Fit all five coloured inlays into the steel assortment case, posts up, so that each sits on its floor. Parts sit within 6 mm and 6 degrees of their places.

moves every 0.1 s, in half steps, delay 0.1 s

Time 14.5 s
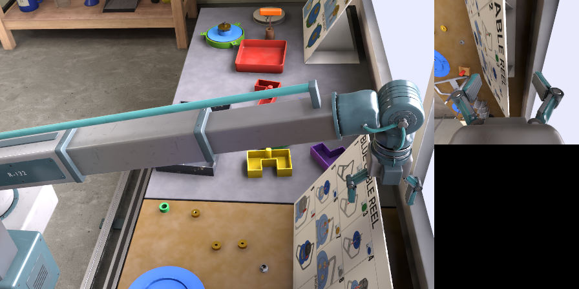C542 R565683412500600500599500488096e541633416

hold
R499488502
R498472507
R493462527
R485466552
R477478585
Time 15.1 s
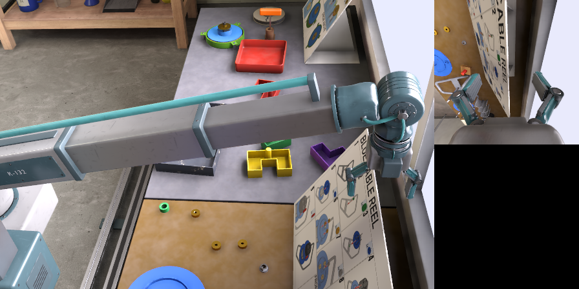C542 R564679414500600500599500488096e540629417

R468488612
R462496630
R459498641
R458500644
R458500644500500500460
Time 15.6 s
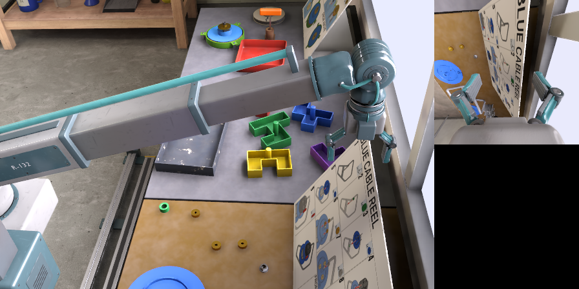C542 R557677438500600500599500488096e534627437

R458502644500500500460
R460502643500500500460
R460504643502500499460
R459510641502500499460
R460526637502500501468
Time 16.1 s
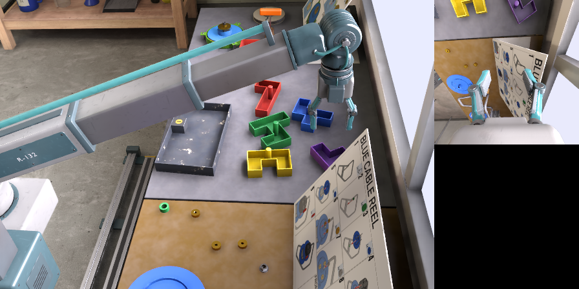C542 R549677468500600500599500488057e526628464

R461544633
R463564626
R466580619500500500500
R466588615
R468594612
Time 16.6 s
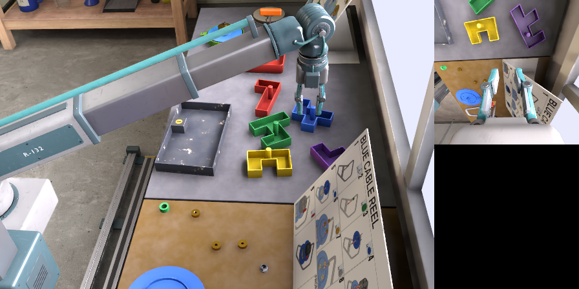C542 R541689495500600500599500488032e518636487

R467594610
R469596610
R469596608
R469596610
R469596610
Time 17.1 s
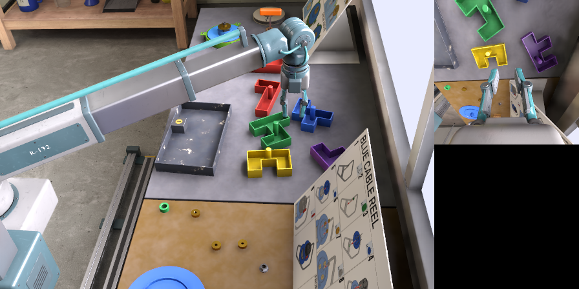C542 R535709517500600500599500488032e512654508

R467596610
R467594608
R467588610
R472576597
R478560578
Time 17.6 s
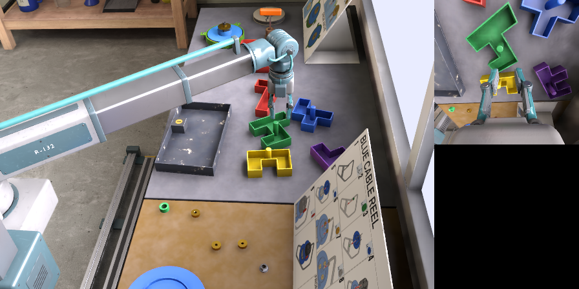C542 R528728540500600500599500488032e506671528

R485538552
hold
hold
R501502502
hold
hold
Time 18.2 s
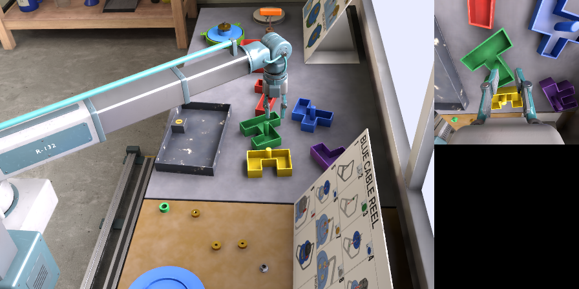C542 R526734549500600500599500488032e504678537

R491500498
R482500496
R468500496
R460502496
R466510497
R477522498
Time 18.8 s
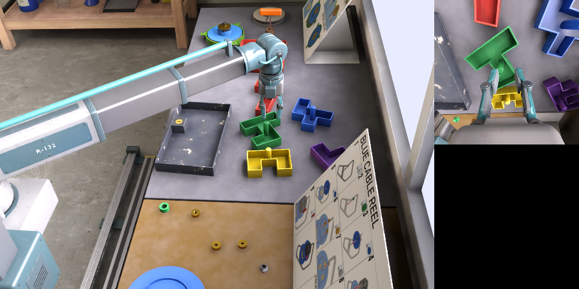C542 R522735548500600500599500488032e500678537

R489538499
R496548499
R498544501
R500534500
hold
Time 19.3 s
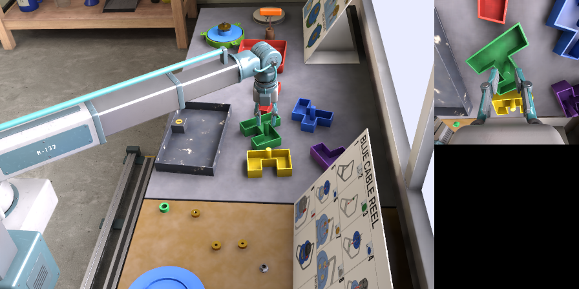C542 R519742548500600500599500488032e497684536

hold
hold
R500500500500500500468
hold
hold
hold
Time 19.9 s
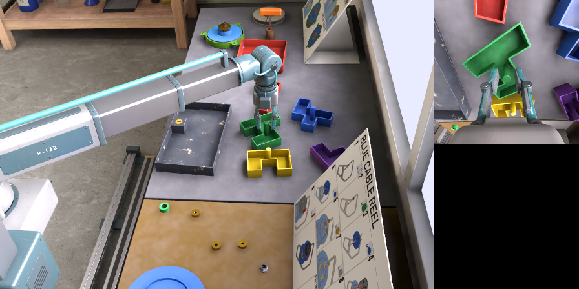C542 R519744548500600500599500488030e497686536

hold
hold
hold
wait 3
R500488500
R500470500
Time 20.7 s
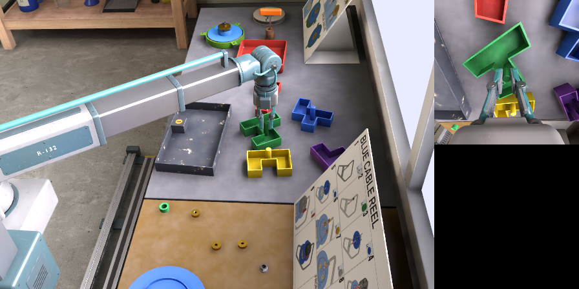C542 R519744548500600500599500488015e497686536

R500438500
R496412499500498500500
R485404498500492500500
R470412496500482500500
R444438490500470500500
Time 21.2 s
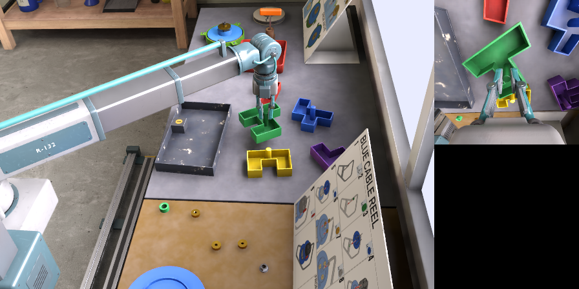C542 R518732548500600500599500489015e496676536

R420464486500460500500
R396484482500454500500
R383494482500452500500
R376498479500450500500
R376500479501450502500
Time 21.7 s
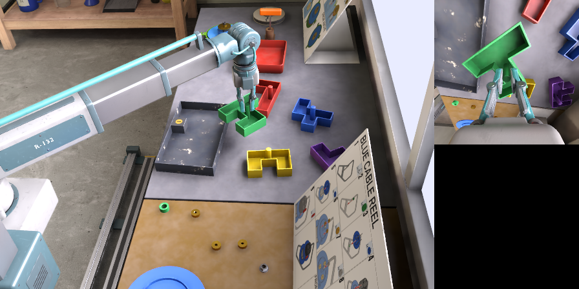C542 R502723545500600500599500516015e480669533

R375500480501450502500
R376500479501452502500
R375500480500452500500
R376502479500452500500
R387508480500452500500
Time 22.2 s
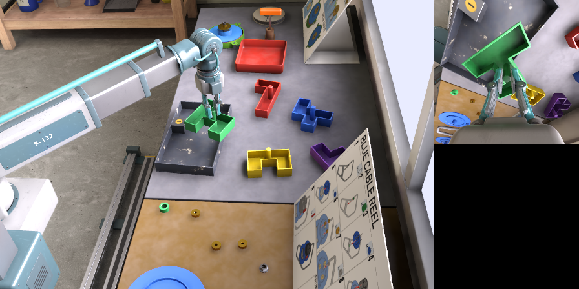C542 R476723541500600500587500549015e455669527

R400516483500454500500
R426518487498462501500
R448518491498472501500
R472512495501484502500
R489506497501492502500
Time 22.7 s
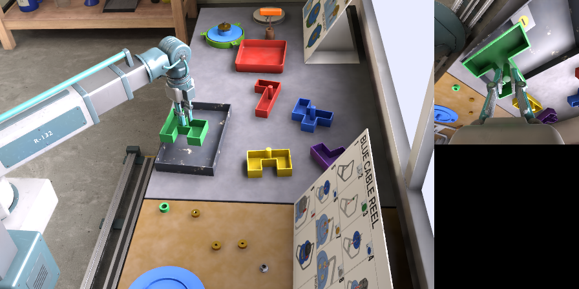C542 R457726538500600500568500573015e436672523

hold
hold
hold
R500512500
R500526500
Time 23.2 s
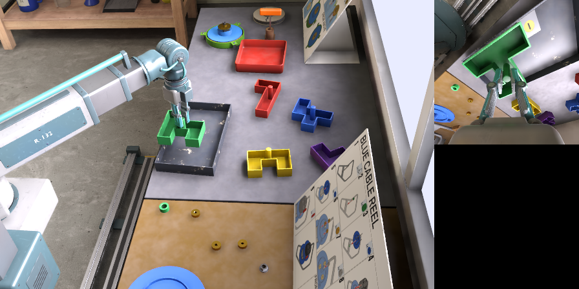C542 R455727538500600500566500575015e435672523

R500536500
R500536500
R500532500
R500526500
R500524500
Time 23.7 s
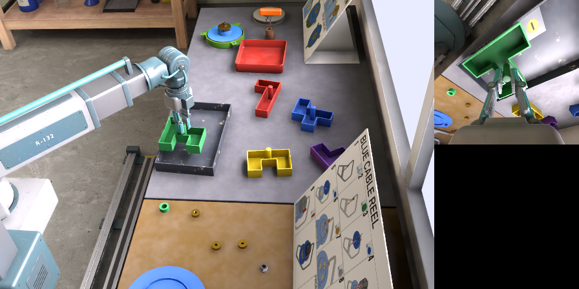C542 R455734538500600500566500575015e435677523

R500526500
R500532500
R500534500
R500532500
R500526500500500500517
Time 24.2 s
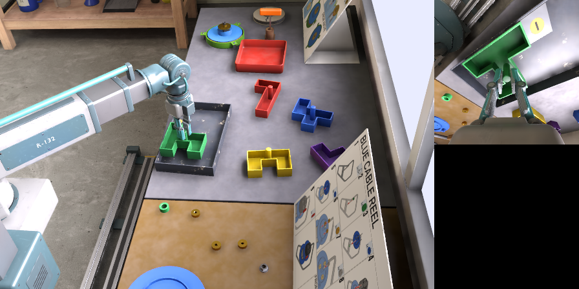C542 R455740538500600500566500575015e435682523

R500516500
hold
R500502500
hold
hold
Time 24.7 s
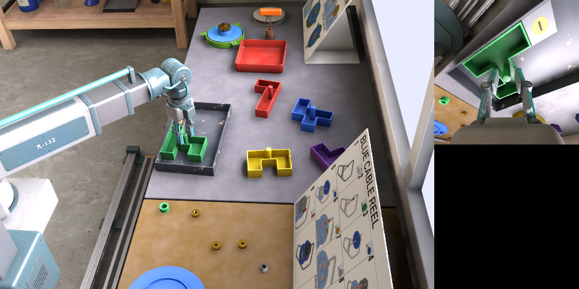C542 R455743538500600500566500575032e435685523

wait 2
R500478500
R502456499
R511438495500506500500
R528438490500512500500
R559456480500524500500
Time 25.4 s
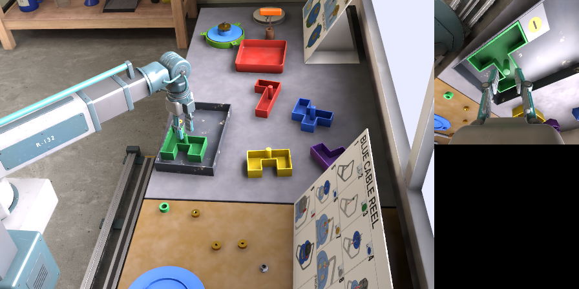C542 R456736537500600500567500574032e436681523

R588476472500534500500
R614492463500542500500
R632498459500546500500
R639500455499548498500
R643500454499548498500
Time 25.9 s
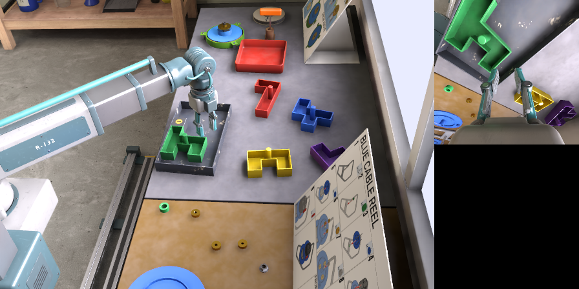C542 R476732531499600500584500555032e452676519

R643500454499548498500
R641500454500548500500
R637506455500548500500
R627512458500546500500
R605518466499540498500
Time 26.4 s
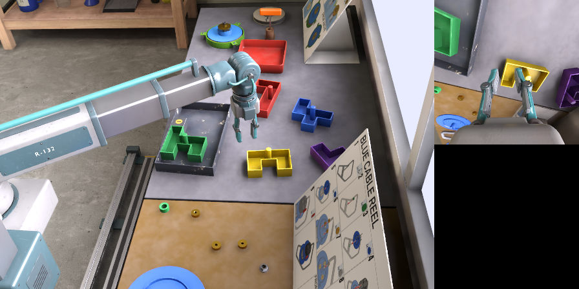C542 R505732521500600500597500523032e480676512

R578520475499532498500
R544516486
R521510492
hold
hold
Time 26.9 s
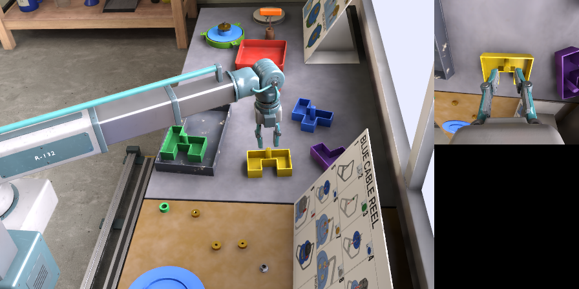C542 R518735517500600500600500506032e495679508

hold
R500506500
R501516502
R501532502
R501542502
R500542500
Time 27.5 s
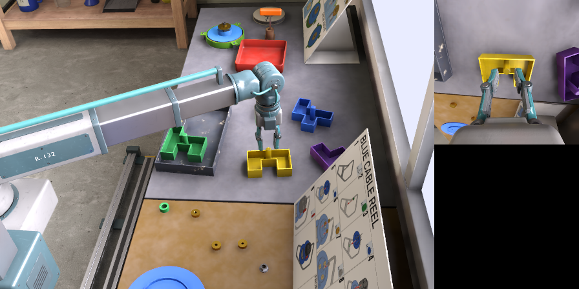C542 R518738517500600500600500506032e495681508

R500534500
hold
R500508500
hold
R500500500500502500468
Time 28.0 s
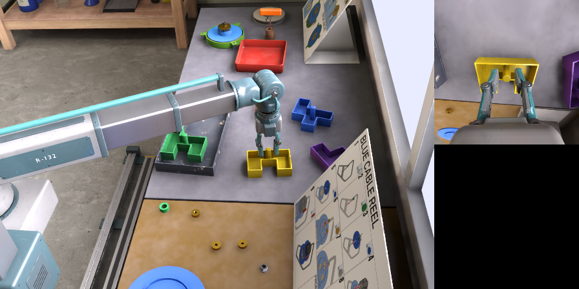C542 R518744517500600500600500506032e495686508

hold
hold
hold
hold
hold
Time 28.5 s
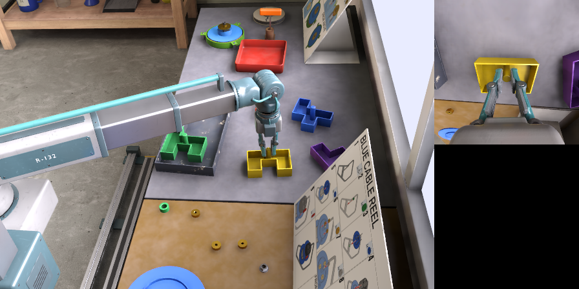C542 R518744517500600500600500505015e495686508

hold
hold
R500486500
R500466500
R500432500
R497408503
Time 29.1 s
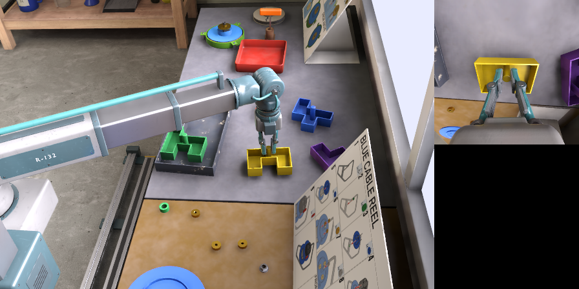C542 R518741517500600500600500505015e495685508

R484402517
R468414534500502500500
R444442561500504500500
R423470583498508501500
R408488599500510500500
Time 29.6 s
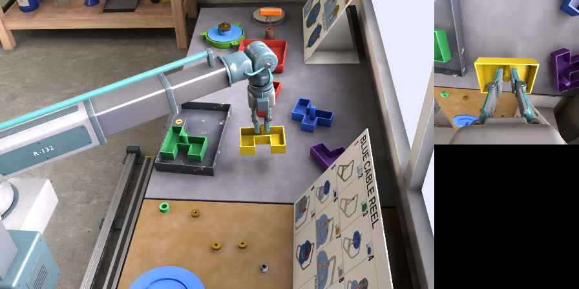C542 R512724523501600500600499503015e491670512

R402498605501512502500
R398500608501514502500
R398500608501514502500
R397500610500514500500
R398502608500512500500
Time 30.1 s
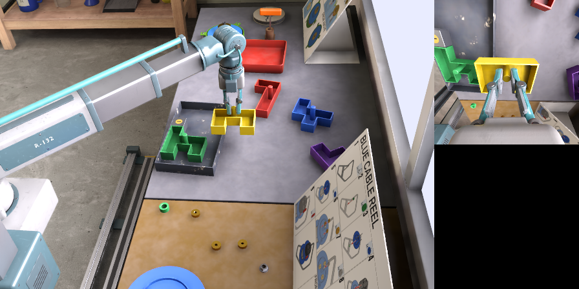C542 R492723545500600500600500494015e473669530

R404508604500510500500
R413514594502510501500
R433518574
R451518550
R472512528500502500500
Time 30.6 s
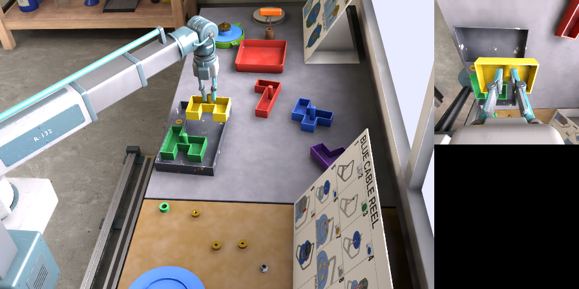C542 R474726565500600500599500487015e456670548

hold
hold
hold
hold
R500514500
R501528502
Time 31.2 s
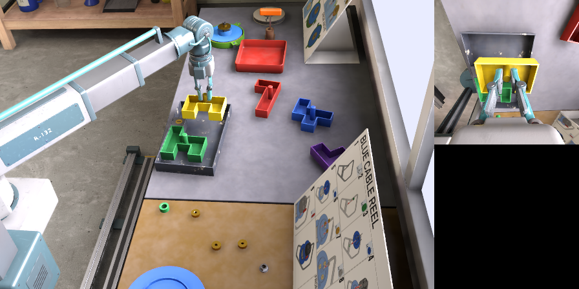C542 R472727567500600500599500487015e453672551

R501538502
R500538500
R500532500
R500526500
R502524499
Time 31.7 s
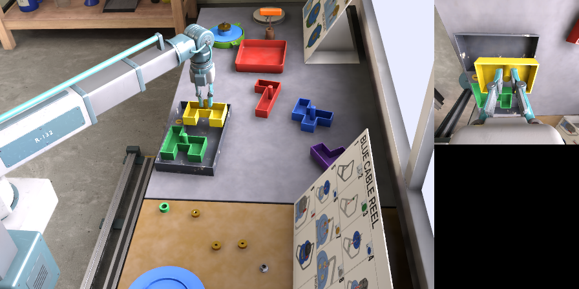C542 R472734567500600500599500487015e453677551

R500528500
R500532500
R500534500
R500532500
R500526500500500500518
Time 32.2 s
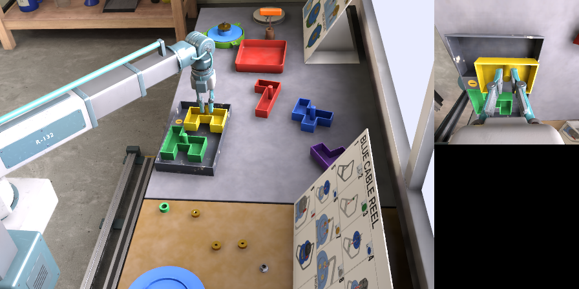C542 R472740567500600500599500487015e453682551

R500516500
hold
R500502500
hold
hold
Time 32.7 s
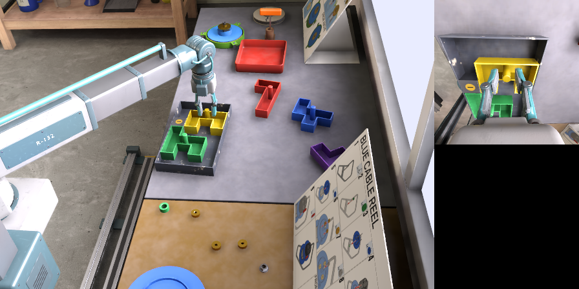C542 R472743567500600500599500487033e453685551

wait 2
R500486500
R500468500
R507446502500504500500
R517436508500508500500
R541448522500518500500
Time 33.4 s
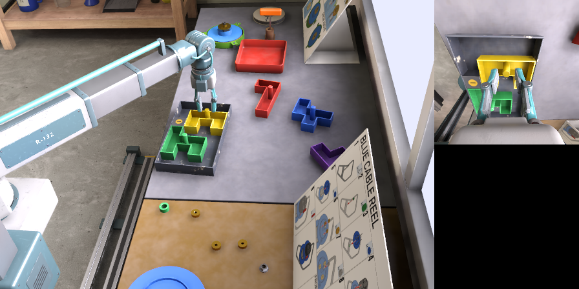C542 R473737567500600500599500486033e453682551

R566468536500528500500
R594488551500536500500
R616496562500542500500
R628498567500544500500
R630500569500546500500
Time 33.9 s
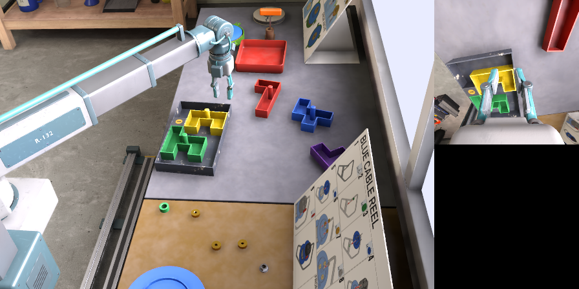C542 R489732576500600500593500464033e467676559

R630500569500546500500
R628502569500546500500
R623508566500544500500
R614516561502542499500
R589520547502534499500
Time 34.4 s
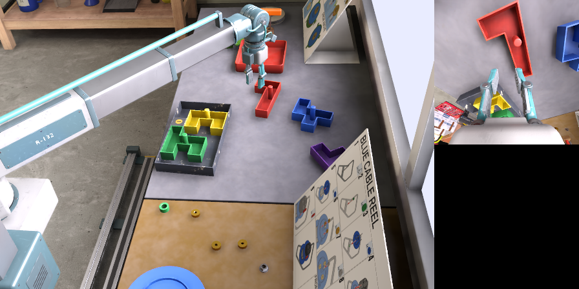C542 R516732590500600499577500436033e494676574

R563518533502524499500
R532512518500514500500
hold
R502502501
R500500500
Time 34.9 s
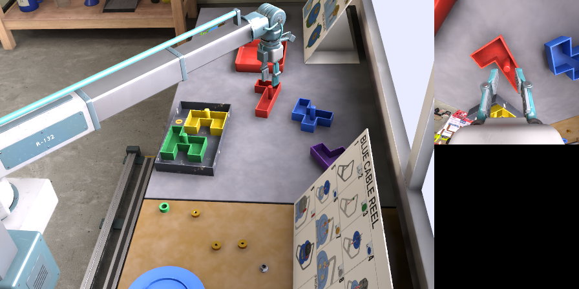C542 R526735596499600500567500426033e507679581

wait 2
R500508500
R500516500
R500532500
R500542500
R500542500
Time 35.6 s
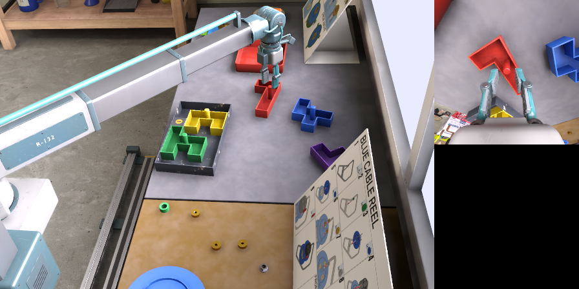C542 R526738596499600500567500426033e506681581

R500534500
R500520500
hold
hold
R500500500500500500467
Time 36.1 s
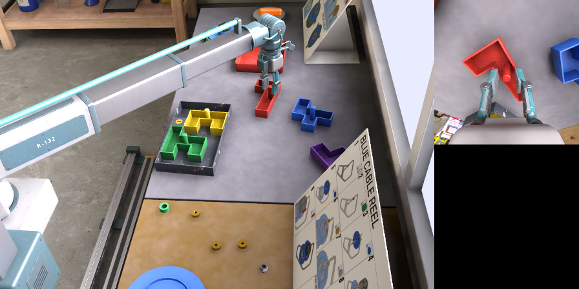C542 R526744596500600500567500426033e506686581

hold
hold
hold
hold
hold
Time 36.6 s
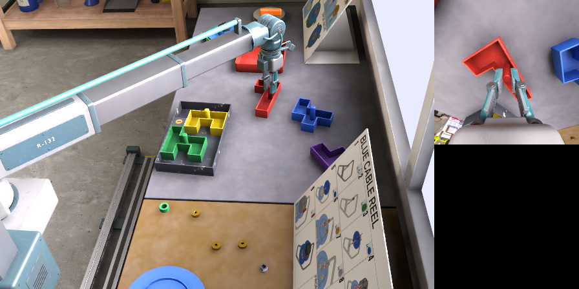C542 R526744596499600500567500426015e506686581

hold
hold
R500486500
R500468500
R500436500
R498410499500498500500
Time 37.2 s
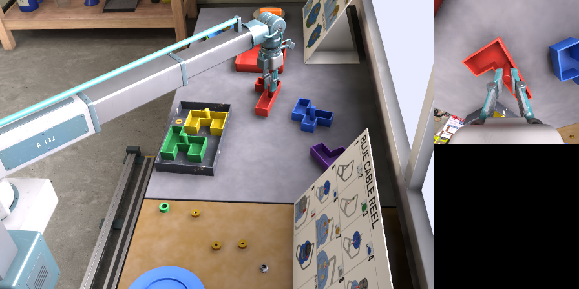C542 R526741596500600500567500426015e506685581

R493404498500490500500
R489412497500480500500
R478440496500468500500
R469466492500458500500
R456488489500452500500
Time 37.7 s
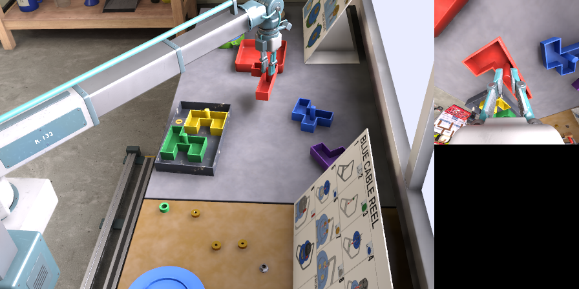C542 R524724595500600500576500434015e505669580

R446496485500450500500
R438500484500450500500
R431500481500450500500
R426500480500450500500
R424498481500450500500
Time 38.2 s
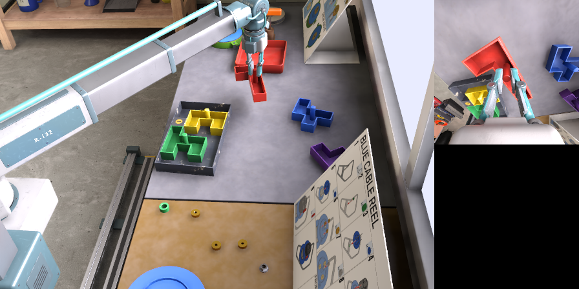C542 R512723592500600500594500465015e494668577

R423498481500450500500
R424500481500450500500
R424500479500450500500
R424500479500450500500
R422498479500450500500
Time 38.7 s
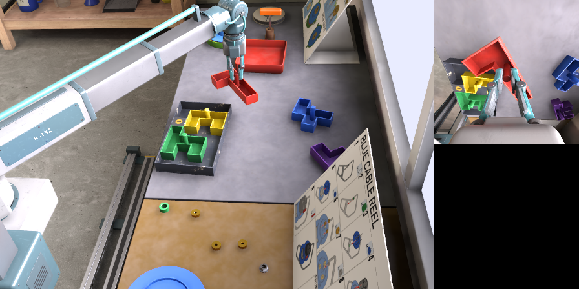C542 R496723588500600500600500501015e479668572

R424500481500450500500
R424500481498450501500
R426500480498450501500
R424500481499450502500
R424500481501450502500
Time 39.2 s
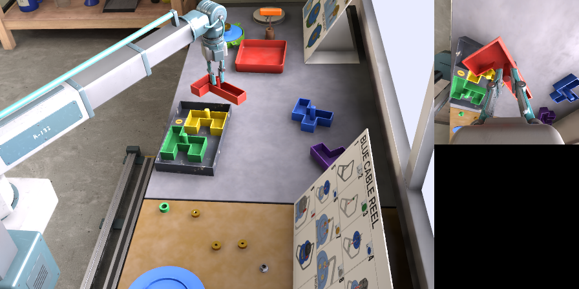C542 R480723584500600500593500536015e463669568

R431500481501450502500
R438500484500450500500
R449508487500452500500
R458514490500454500500
R471520493500462500500
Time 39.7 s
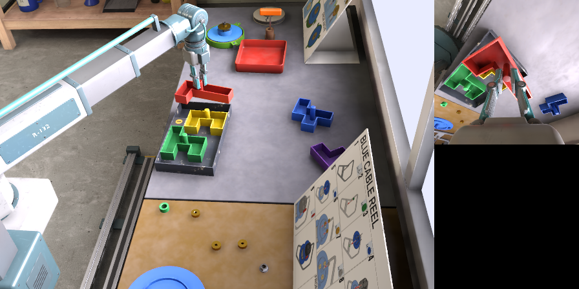C542 R467724581500600500575500567015e450669563

R482518494500470500500
R491512496
R496506499500492500500
hold
hold
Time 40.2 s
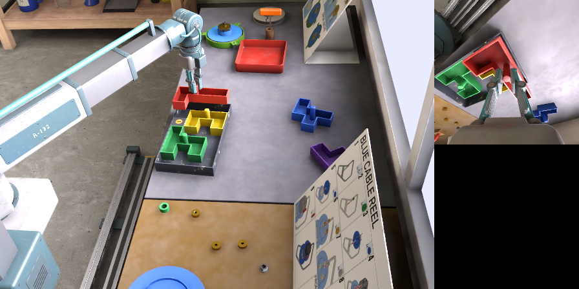C542 R464727580500600500562500578015e446672562

hold
R499512498
R499526498
R499536498
R500538500
R500532500
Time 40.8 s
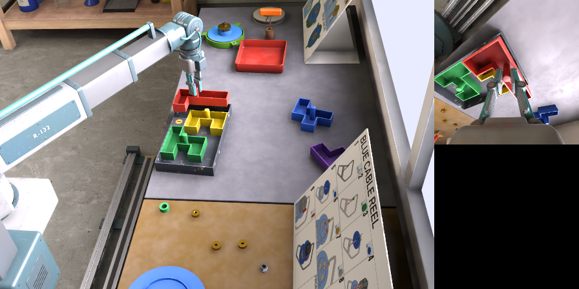C542 R464730580500600500562500578015e446675562

R500526500
R500524500
R500526500
R500532500
R500534500
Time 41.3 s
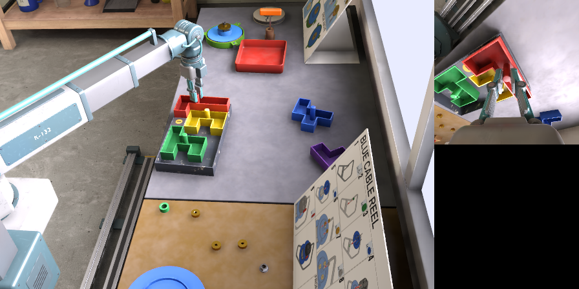C542 R464736580500600500562500578015e446680562

R500532500
R500526500500500500517
R500516500
R500508500
hold
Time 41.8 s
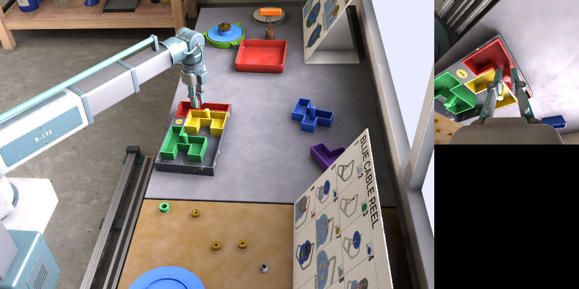C542 R464742580500600500562500578017e446685562

hold
hold
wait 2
R500486500
R502470499
R506448498
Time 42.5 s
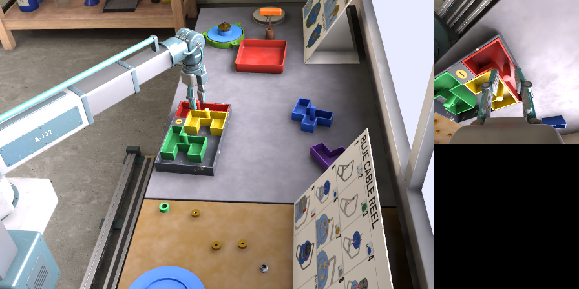C542 R464742580500600500562500578032e446685562

R516438498
R542448493
R572466489
R603486483
R625494481
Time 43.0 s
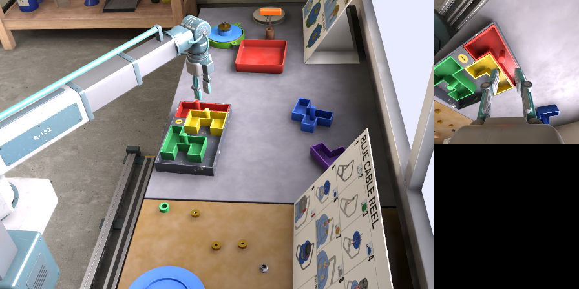C542 R471732579500600500562500578032e451676561

R637498478
R643500476
R643500476
R645500476
R645500476
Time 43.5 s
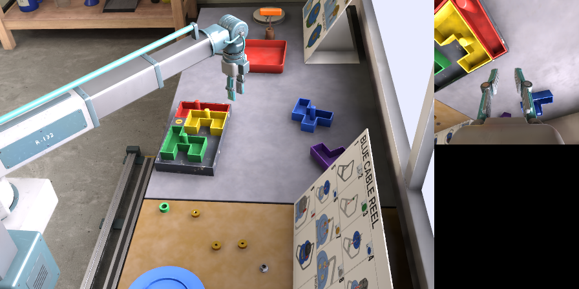C542 R500732574500600500562500578032e477676559

R643500476
R643500476
R643500476
R643500476
R643502476
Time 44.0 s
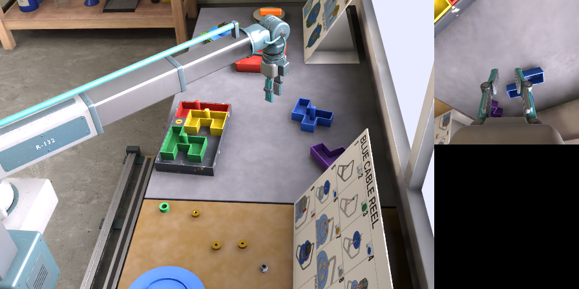C542 R529731569500600500562501578032e505676556

R634508476
R623516480
R595520485
R568518490
R536512495
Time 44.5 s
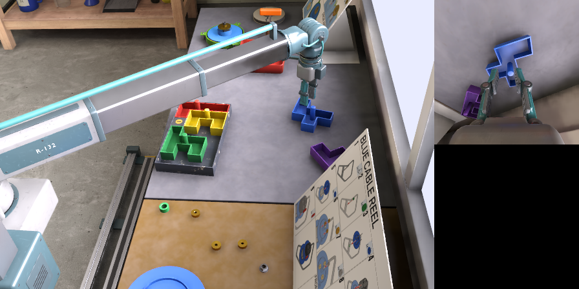C542 R555734565500600500562501578032e531677553

hold
hold
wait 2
R500508500
R500516500
R499532498
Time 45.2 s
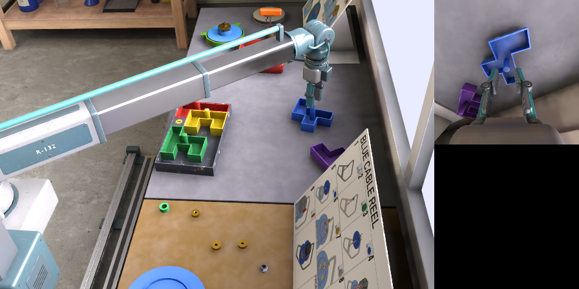C542 R558735564500600500562500578032e536679553

R500542500
R500542500
R500534500
R500520500
hold
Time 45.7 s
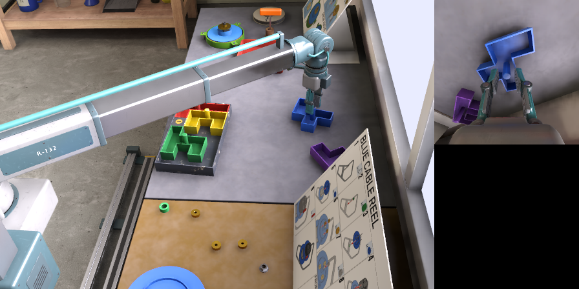C542 R558742564500600500562500578032e536685553

hold
R500500500502500499468
hold
hold
R500500500500500500500
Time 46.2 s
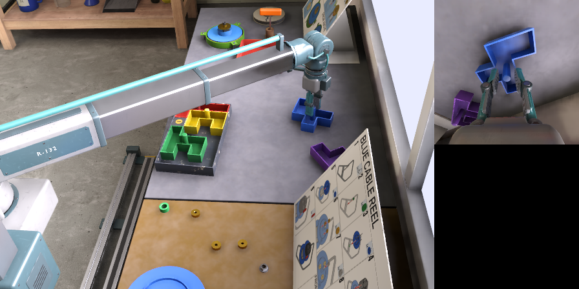C542 R558744564500600500562500578029e535686552

hold
hold
hold
hold
R500486500
R500468500
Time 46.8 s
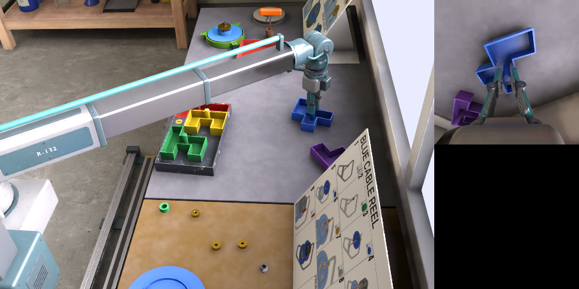C542 R558744564500600500562500578015e535686552

R500434500
R498410501500502500500
R496402499500510500500
R491412498500520500500
R484440496500534500500
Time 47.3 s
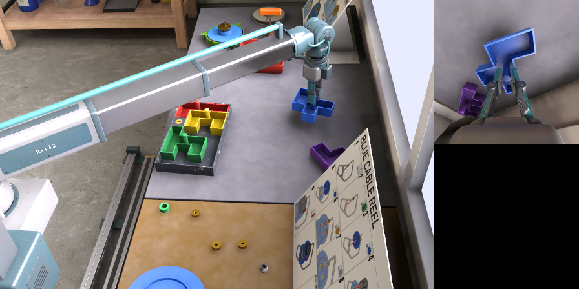C542 R558731564500600500564500577015e535675552

R478466496500542500500
R469488494500548500500
R463496493500550500500
R454500492500552500500
R447500489501552502500
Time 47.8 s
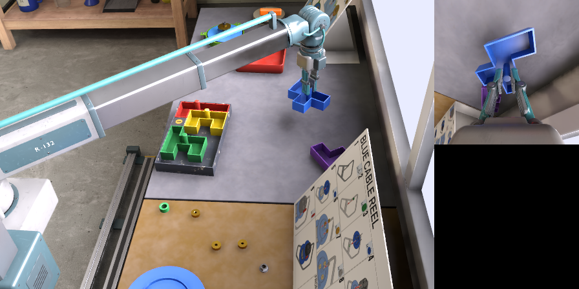C542 R553723563500600500583499556015e530668551

R443500488501550502500
R441500487501550502500
R439498487500550500500
R437498488500550500500
R437498488500550500500
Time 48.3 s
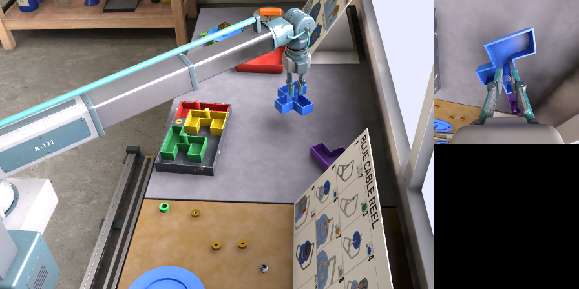C542 R541723561500600500597500522015e519668548

R437500488500550500500
R437500488500550500500
R436500486500552500500
R436500486500552500500
R436500486501552502500
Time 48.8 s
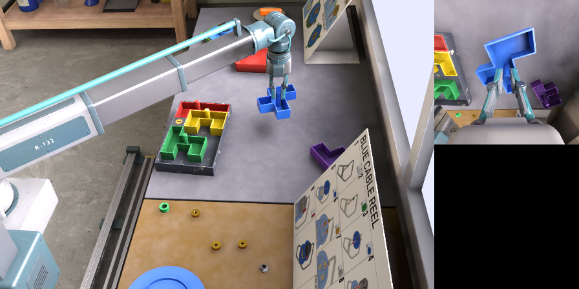C542 R528723558500600500599500486015e506668546

R437498488501550502500
R437498488501550502500
R437498488498550501500
R437500488498550501500
R437500488500550500500
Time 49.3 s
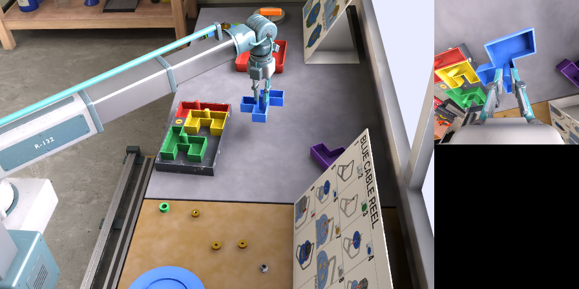C542 R515723556500600500587500451015e493668543

R436500486500550500500
R436500486500552500500
R436500486500552500500
R437500488500550500500
R437500488500550500500
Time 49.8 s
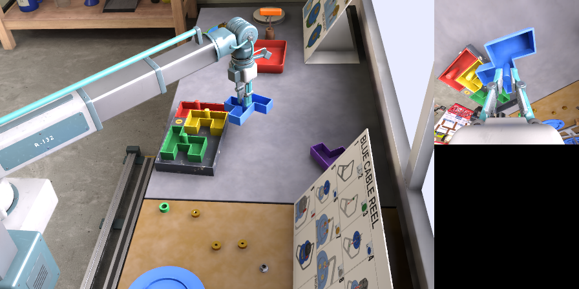C542 R502723553500600500564500423015e480668540

R437498488501550502500
R439500487501550502500
R439500487501550502500
R439500487500550500500
R437500488500552500500
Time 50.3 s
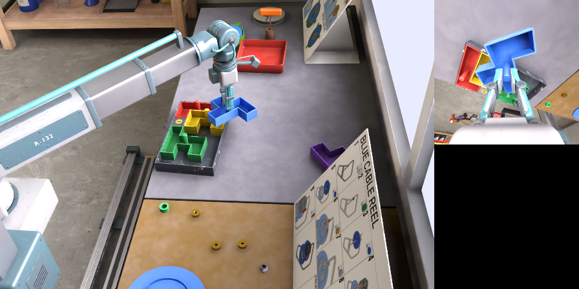C542 R489723550500600500533500405015e468669537

R437498488500552500500
R439500487500552500500
R443500488500550500500
R451500488500550500500
R458500490500550500500
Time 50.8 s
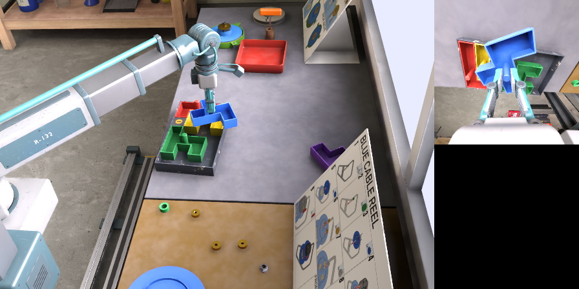C542 R476723548500600500496500400015e456669533

R465506493500550500500
R472514495500548500500
R481518497500540500500
R487518497500530500500
R493512498500518500500
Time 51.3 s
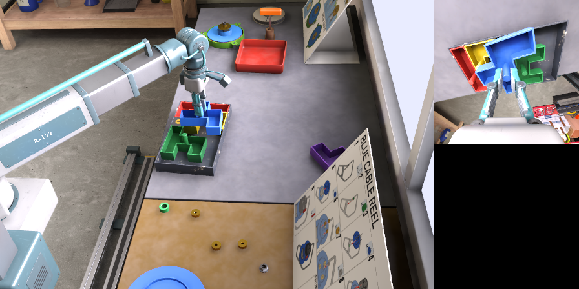C542 R469725546500600500462500407015e449670532

hold
hold
R500500500
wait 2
R500514500
R500526500
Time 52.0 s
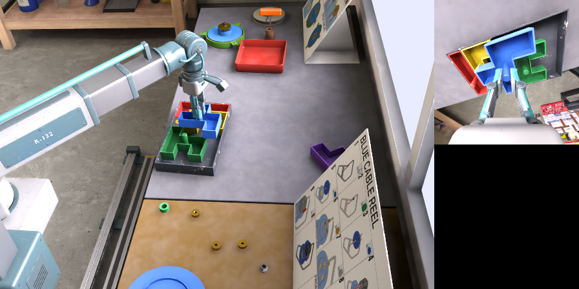C542 R468727546500600500455500411015e448672531

R502536499
R502536499
R499532498
R499526498
R500524500
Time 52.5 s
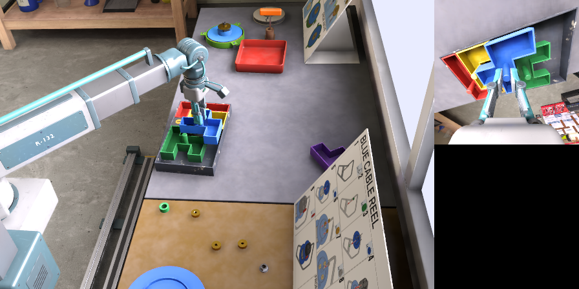C542 R468733546500600500455500411015e448677531

R500526500
R500532500
R500534500
R500532500
R500526500500500500517
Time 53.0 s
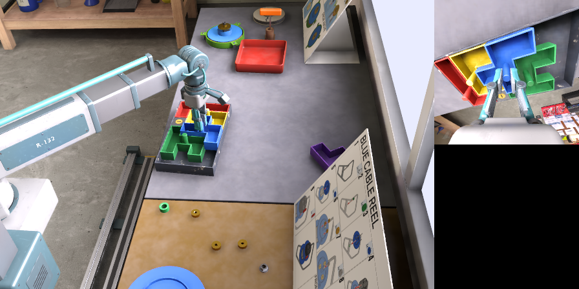C542 R468739546500600500455500411015e448682531

R500516500
hold
R500502500
hold
hold
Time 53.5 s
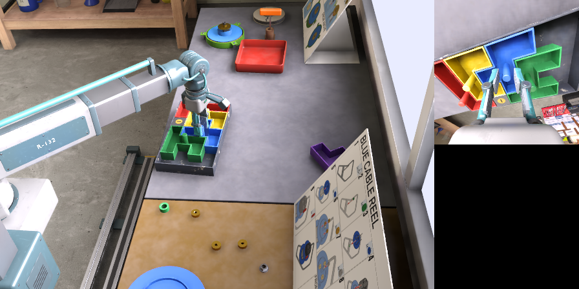C542 R468743546500600500455500411032e448685531

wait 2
R500486500
R500470500
R506448498
R514438492
R539448481
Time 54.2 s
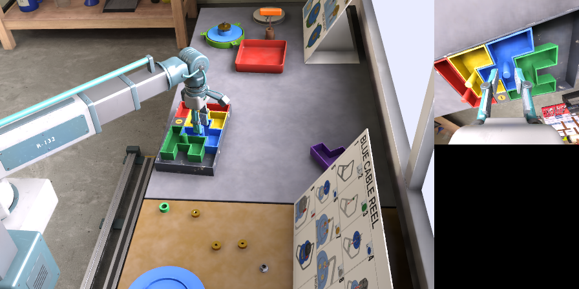C542 R468739546500600500455500411032e448682531

R565466470
R594486458
R617496448
R628498443
R633500440
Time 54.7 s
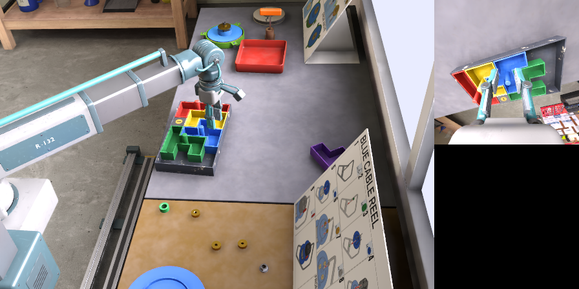C542 R482732540500600500455500411032e461676526

R633500440
R633500440
R633500440
R633500440
R633500440
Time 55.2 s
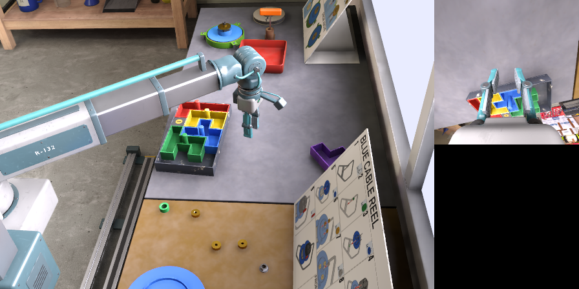C542 R509732527500600500455500411032e487676517

R633500440
R632500438
R632500438
R633500440
R631502440
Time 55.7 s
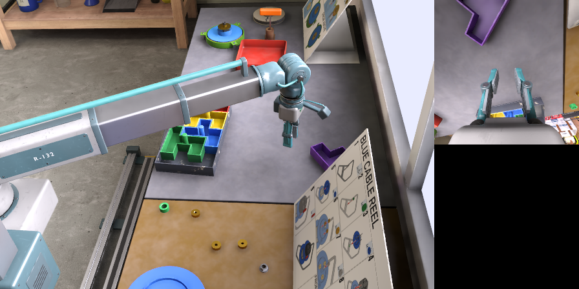C542 R537732514500600500455500411032e513676507

R626508444
R613516449
R589520460
R561520471
R533512485
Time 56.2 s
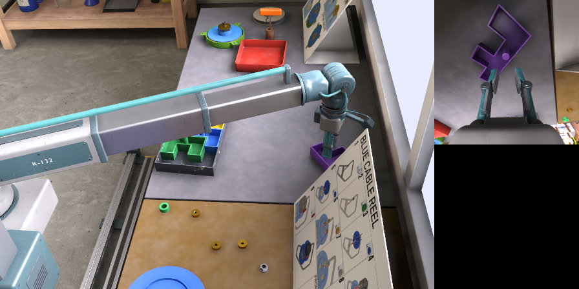C542 R562733503500600500455500411032e537677497

hold
R504500499
R500500500
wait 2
R500508500
R500516500
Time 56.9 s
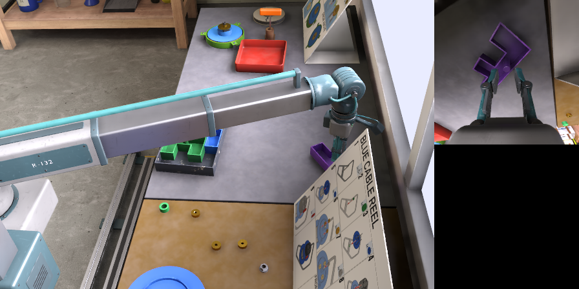C542 R566735501500600500455500411032e541679496

R500532500
R500542500
R500542500
R500534500
R500520500
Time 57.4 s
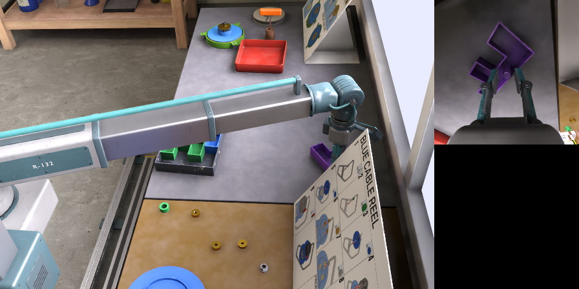C542 R566742501500600500455500411032e541684496

R500510500
hold
R500500500500500500468
hold
hold
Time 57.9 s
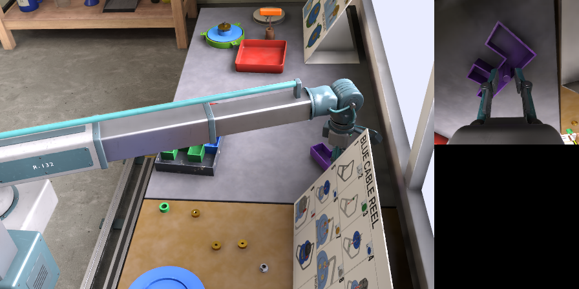C542 R566744501500600500455500411032e541686496

hold
hold
hold
hold
hold
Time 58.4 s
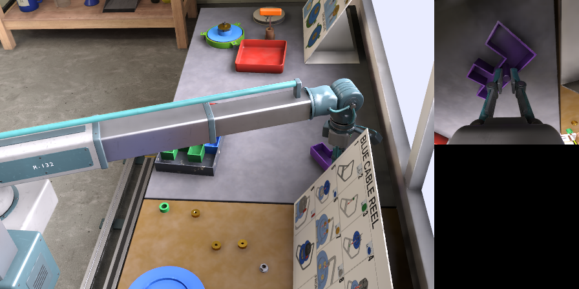C542 R566744501500600500455500411015e541686496

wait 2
R500486500
R500468500
R498434501
R494408502
R476402502500494500500
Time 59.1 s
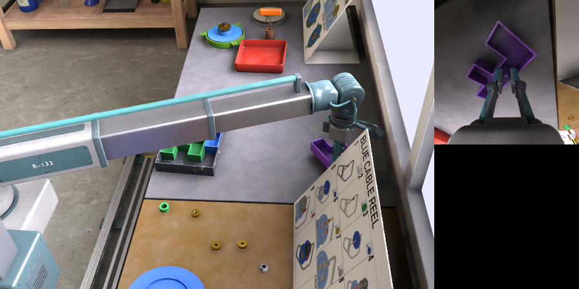C542 R566737501500600500455500411015e541682496

R454412506500488500500
R420442509500478500500
R390468513500470500500
R368488517500464500500
R358496517500462500500
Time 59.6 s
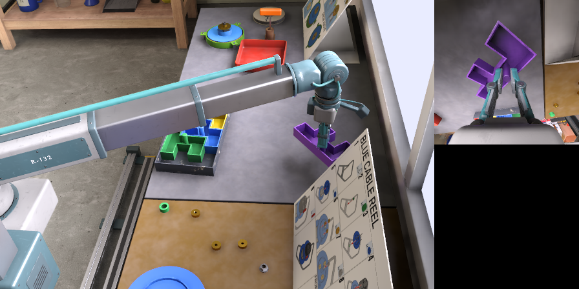C542 R552724503500600500467500406015e530669497

R354498518500462500500
R352500519501462502500
R351500517501462502500
R352500519501460502500
R354500518500460500500
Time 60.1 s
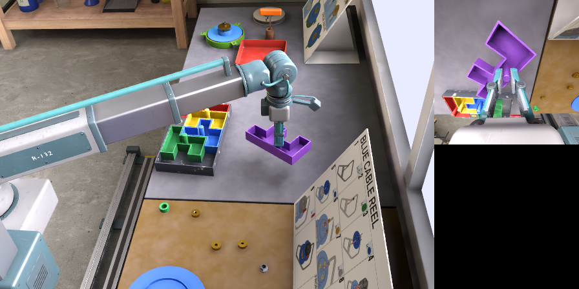C542 R522723507500600500494500400015e501669499

R354500518500460500500
R352500519500462500500
R351500517501462502500
R352500519501462502500
R356500518501462502500
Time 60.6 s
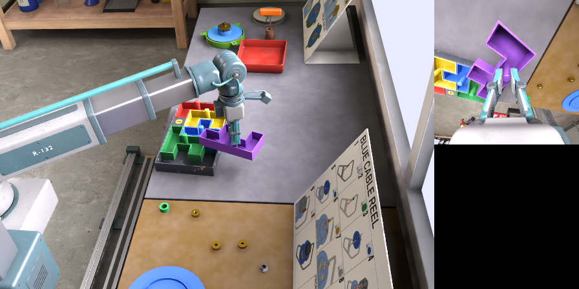C542 R491723511500600500522500402015e471669501

R362506518500464500500
R374514515500466500500
R400518512500472500500
R430518508501480502500
R462512504
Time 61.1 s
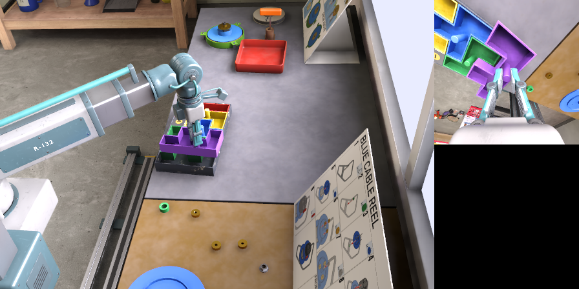C542 R465726514501600500545499411015e444671503

hold
hold
hold
hold
R500514500
R500528500
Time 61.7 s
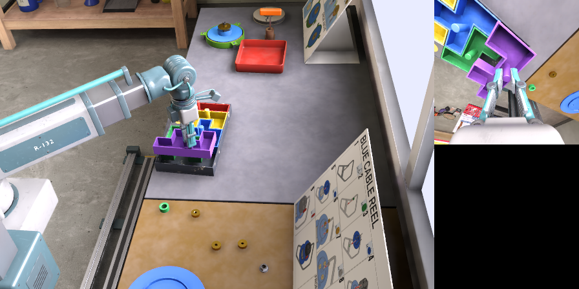C542 R462727514500600500548500412015e440672503

R500538500
R500536500
R500530500
R500526500
R500524500
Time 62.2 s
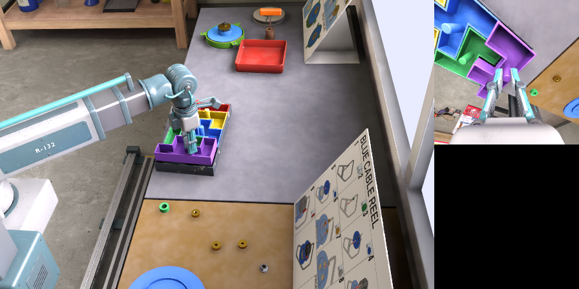C542 R462734514500600500548500412015e440678503

R500526500
R500532500
R500534500
R500532500
R500526500500500500517
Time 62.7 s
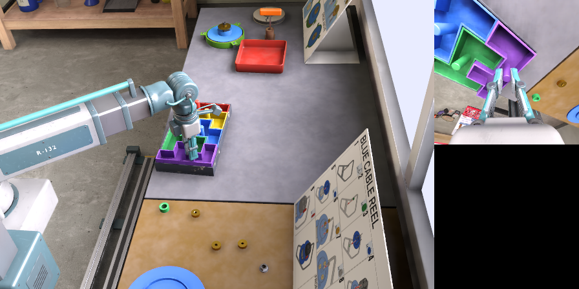C542 R462740514500600500547500412015e440683503

hold
R500506500
hold
hold
hold
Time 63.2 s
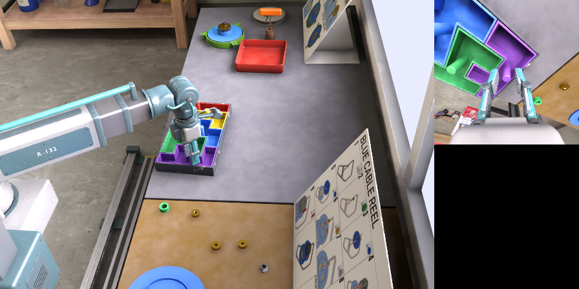C542 R462743514500600500547500412032e440685503

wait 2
R500486500
R500468500
R500436500
R498408501
R500388500
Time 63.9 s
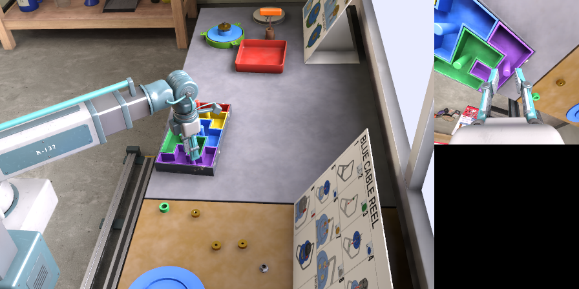C542 R462736515500600500547500412032e440682503

R500384500
R500404500
R500430500
R500462500
hold
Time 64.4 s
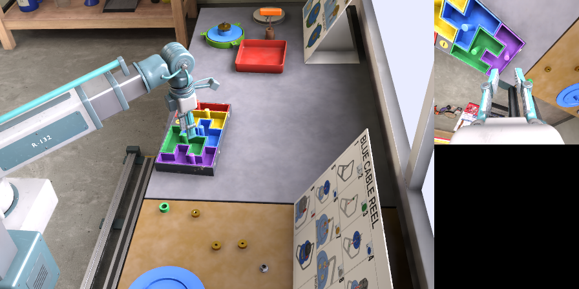C542 R462716515500600500547500412032e440664503

hold
hold
hold
hold
hold
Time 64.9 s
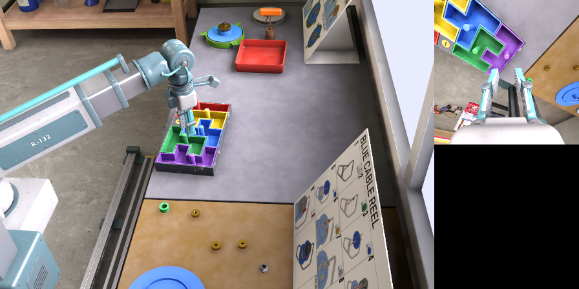C542 R462715515500600500547500412032e440663503

hold
hold
hold
hold
hold
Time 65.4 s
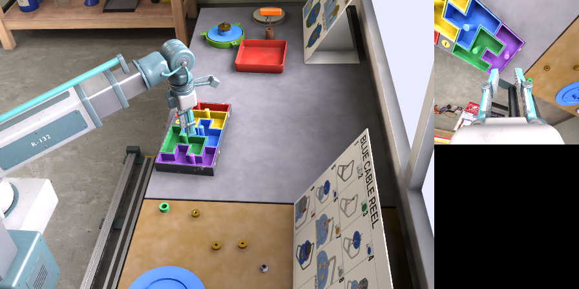C542 R462715515500600500547500412032e440663503

done
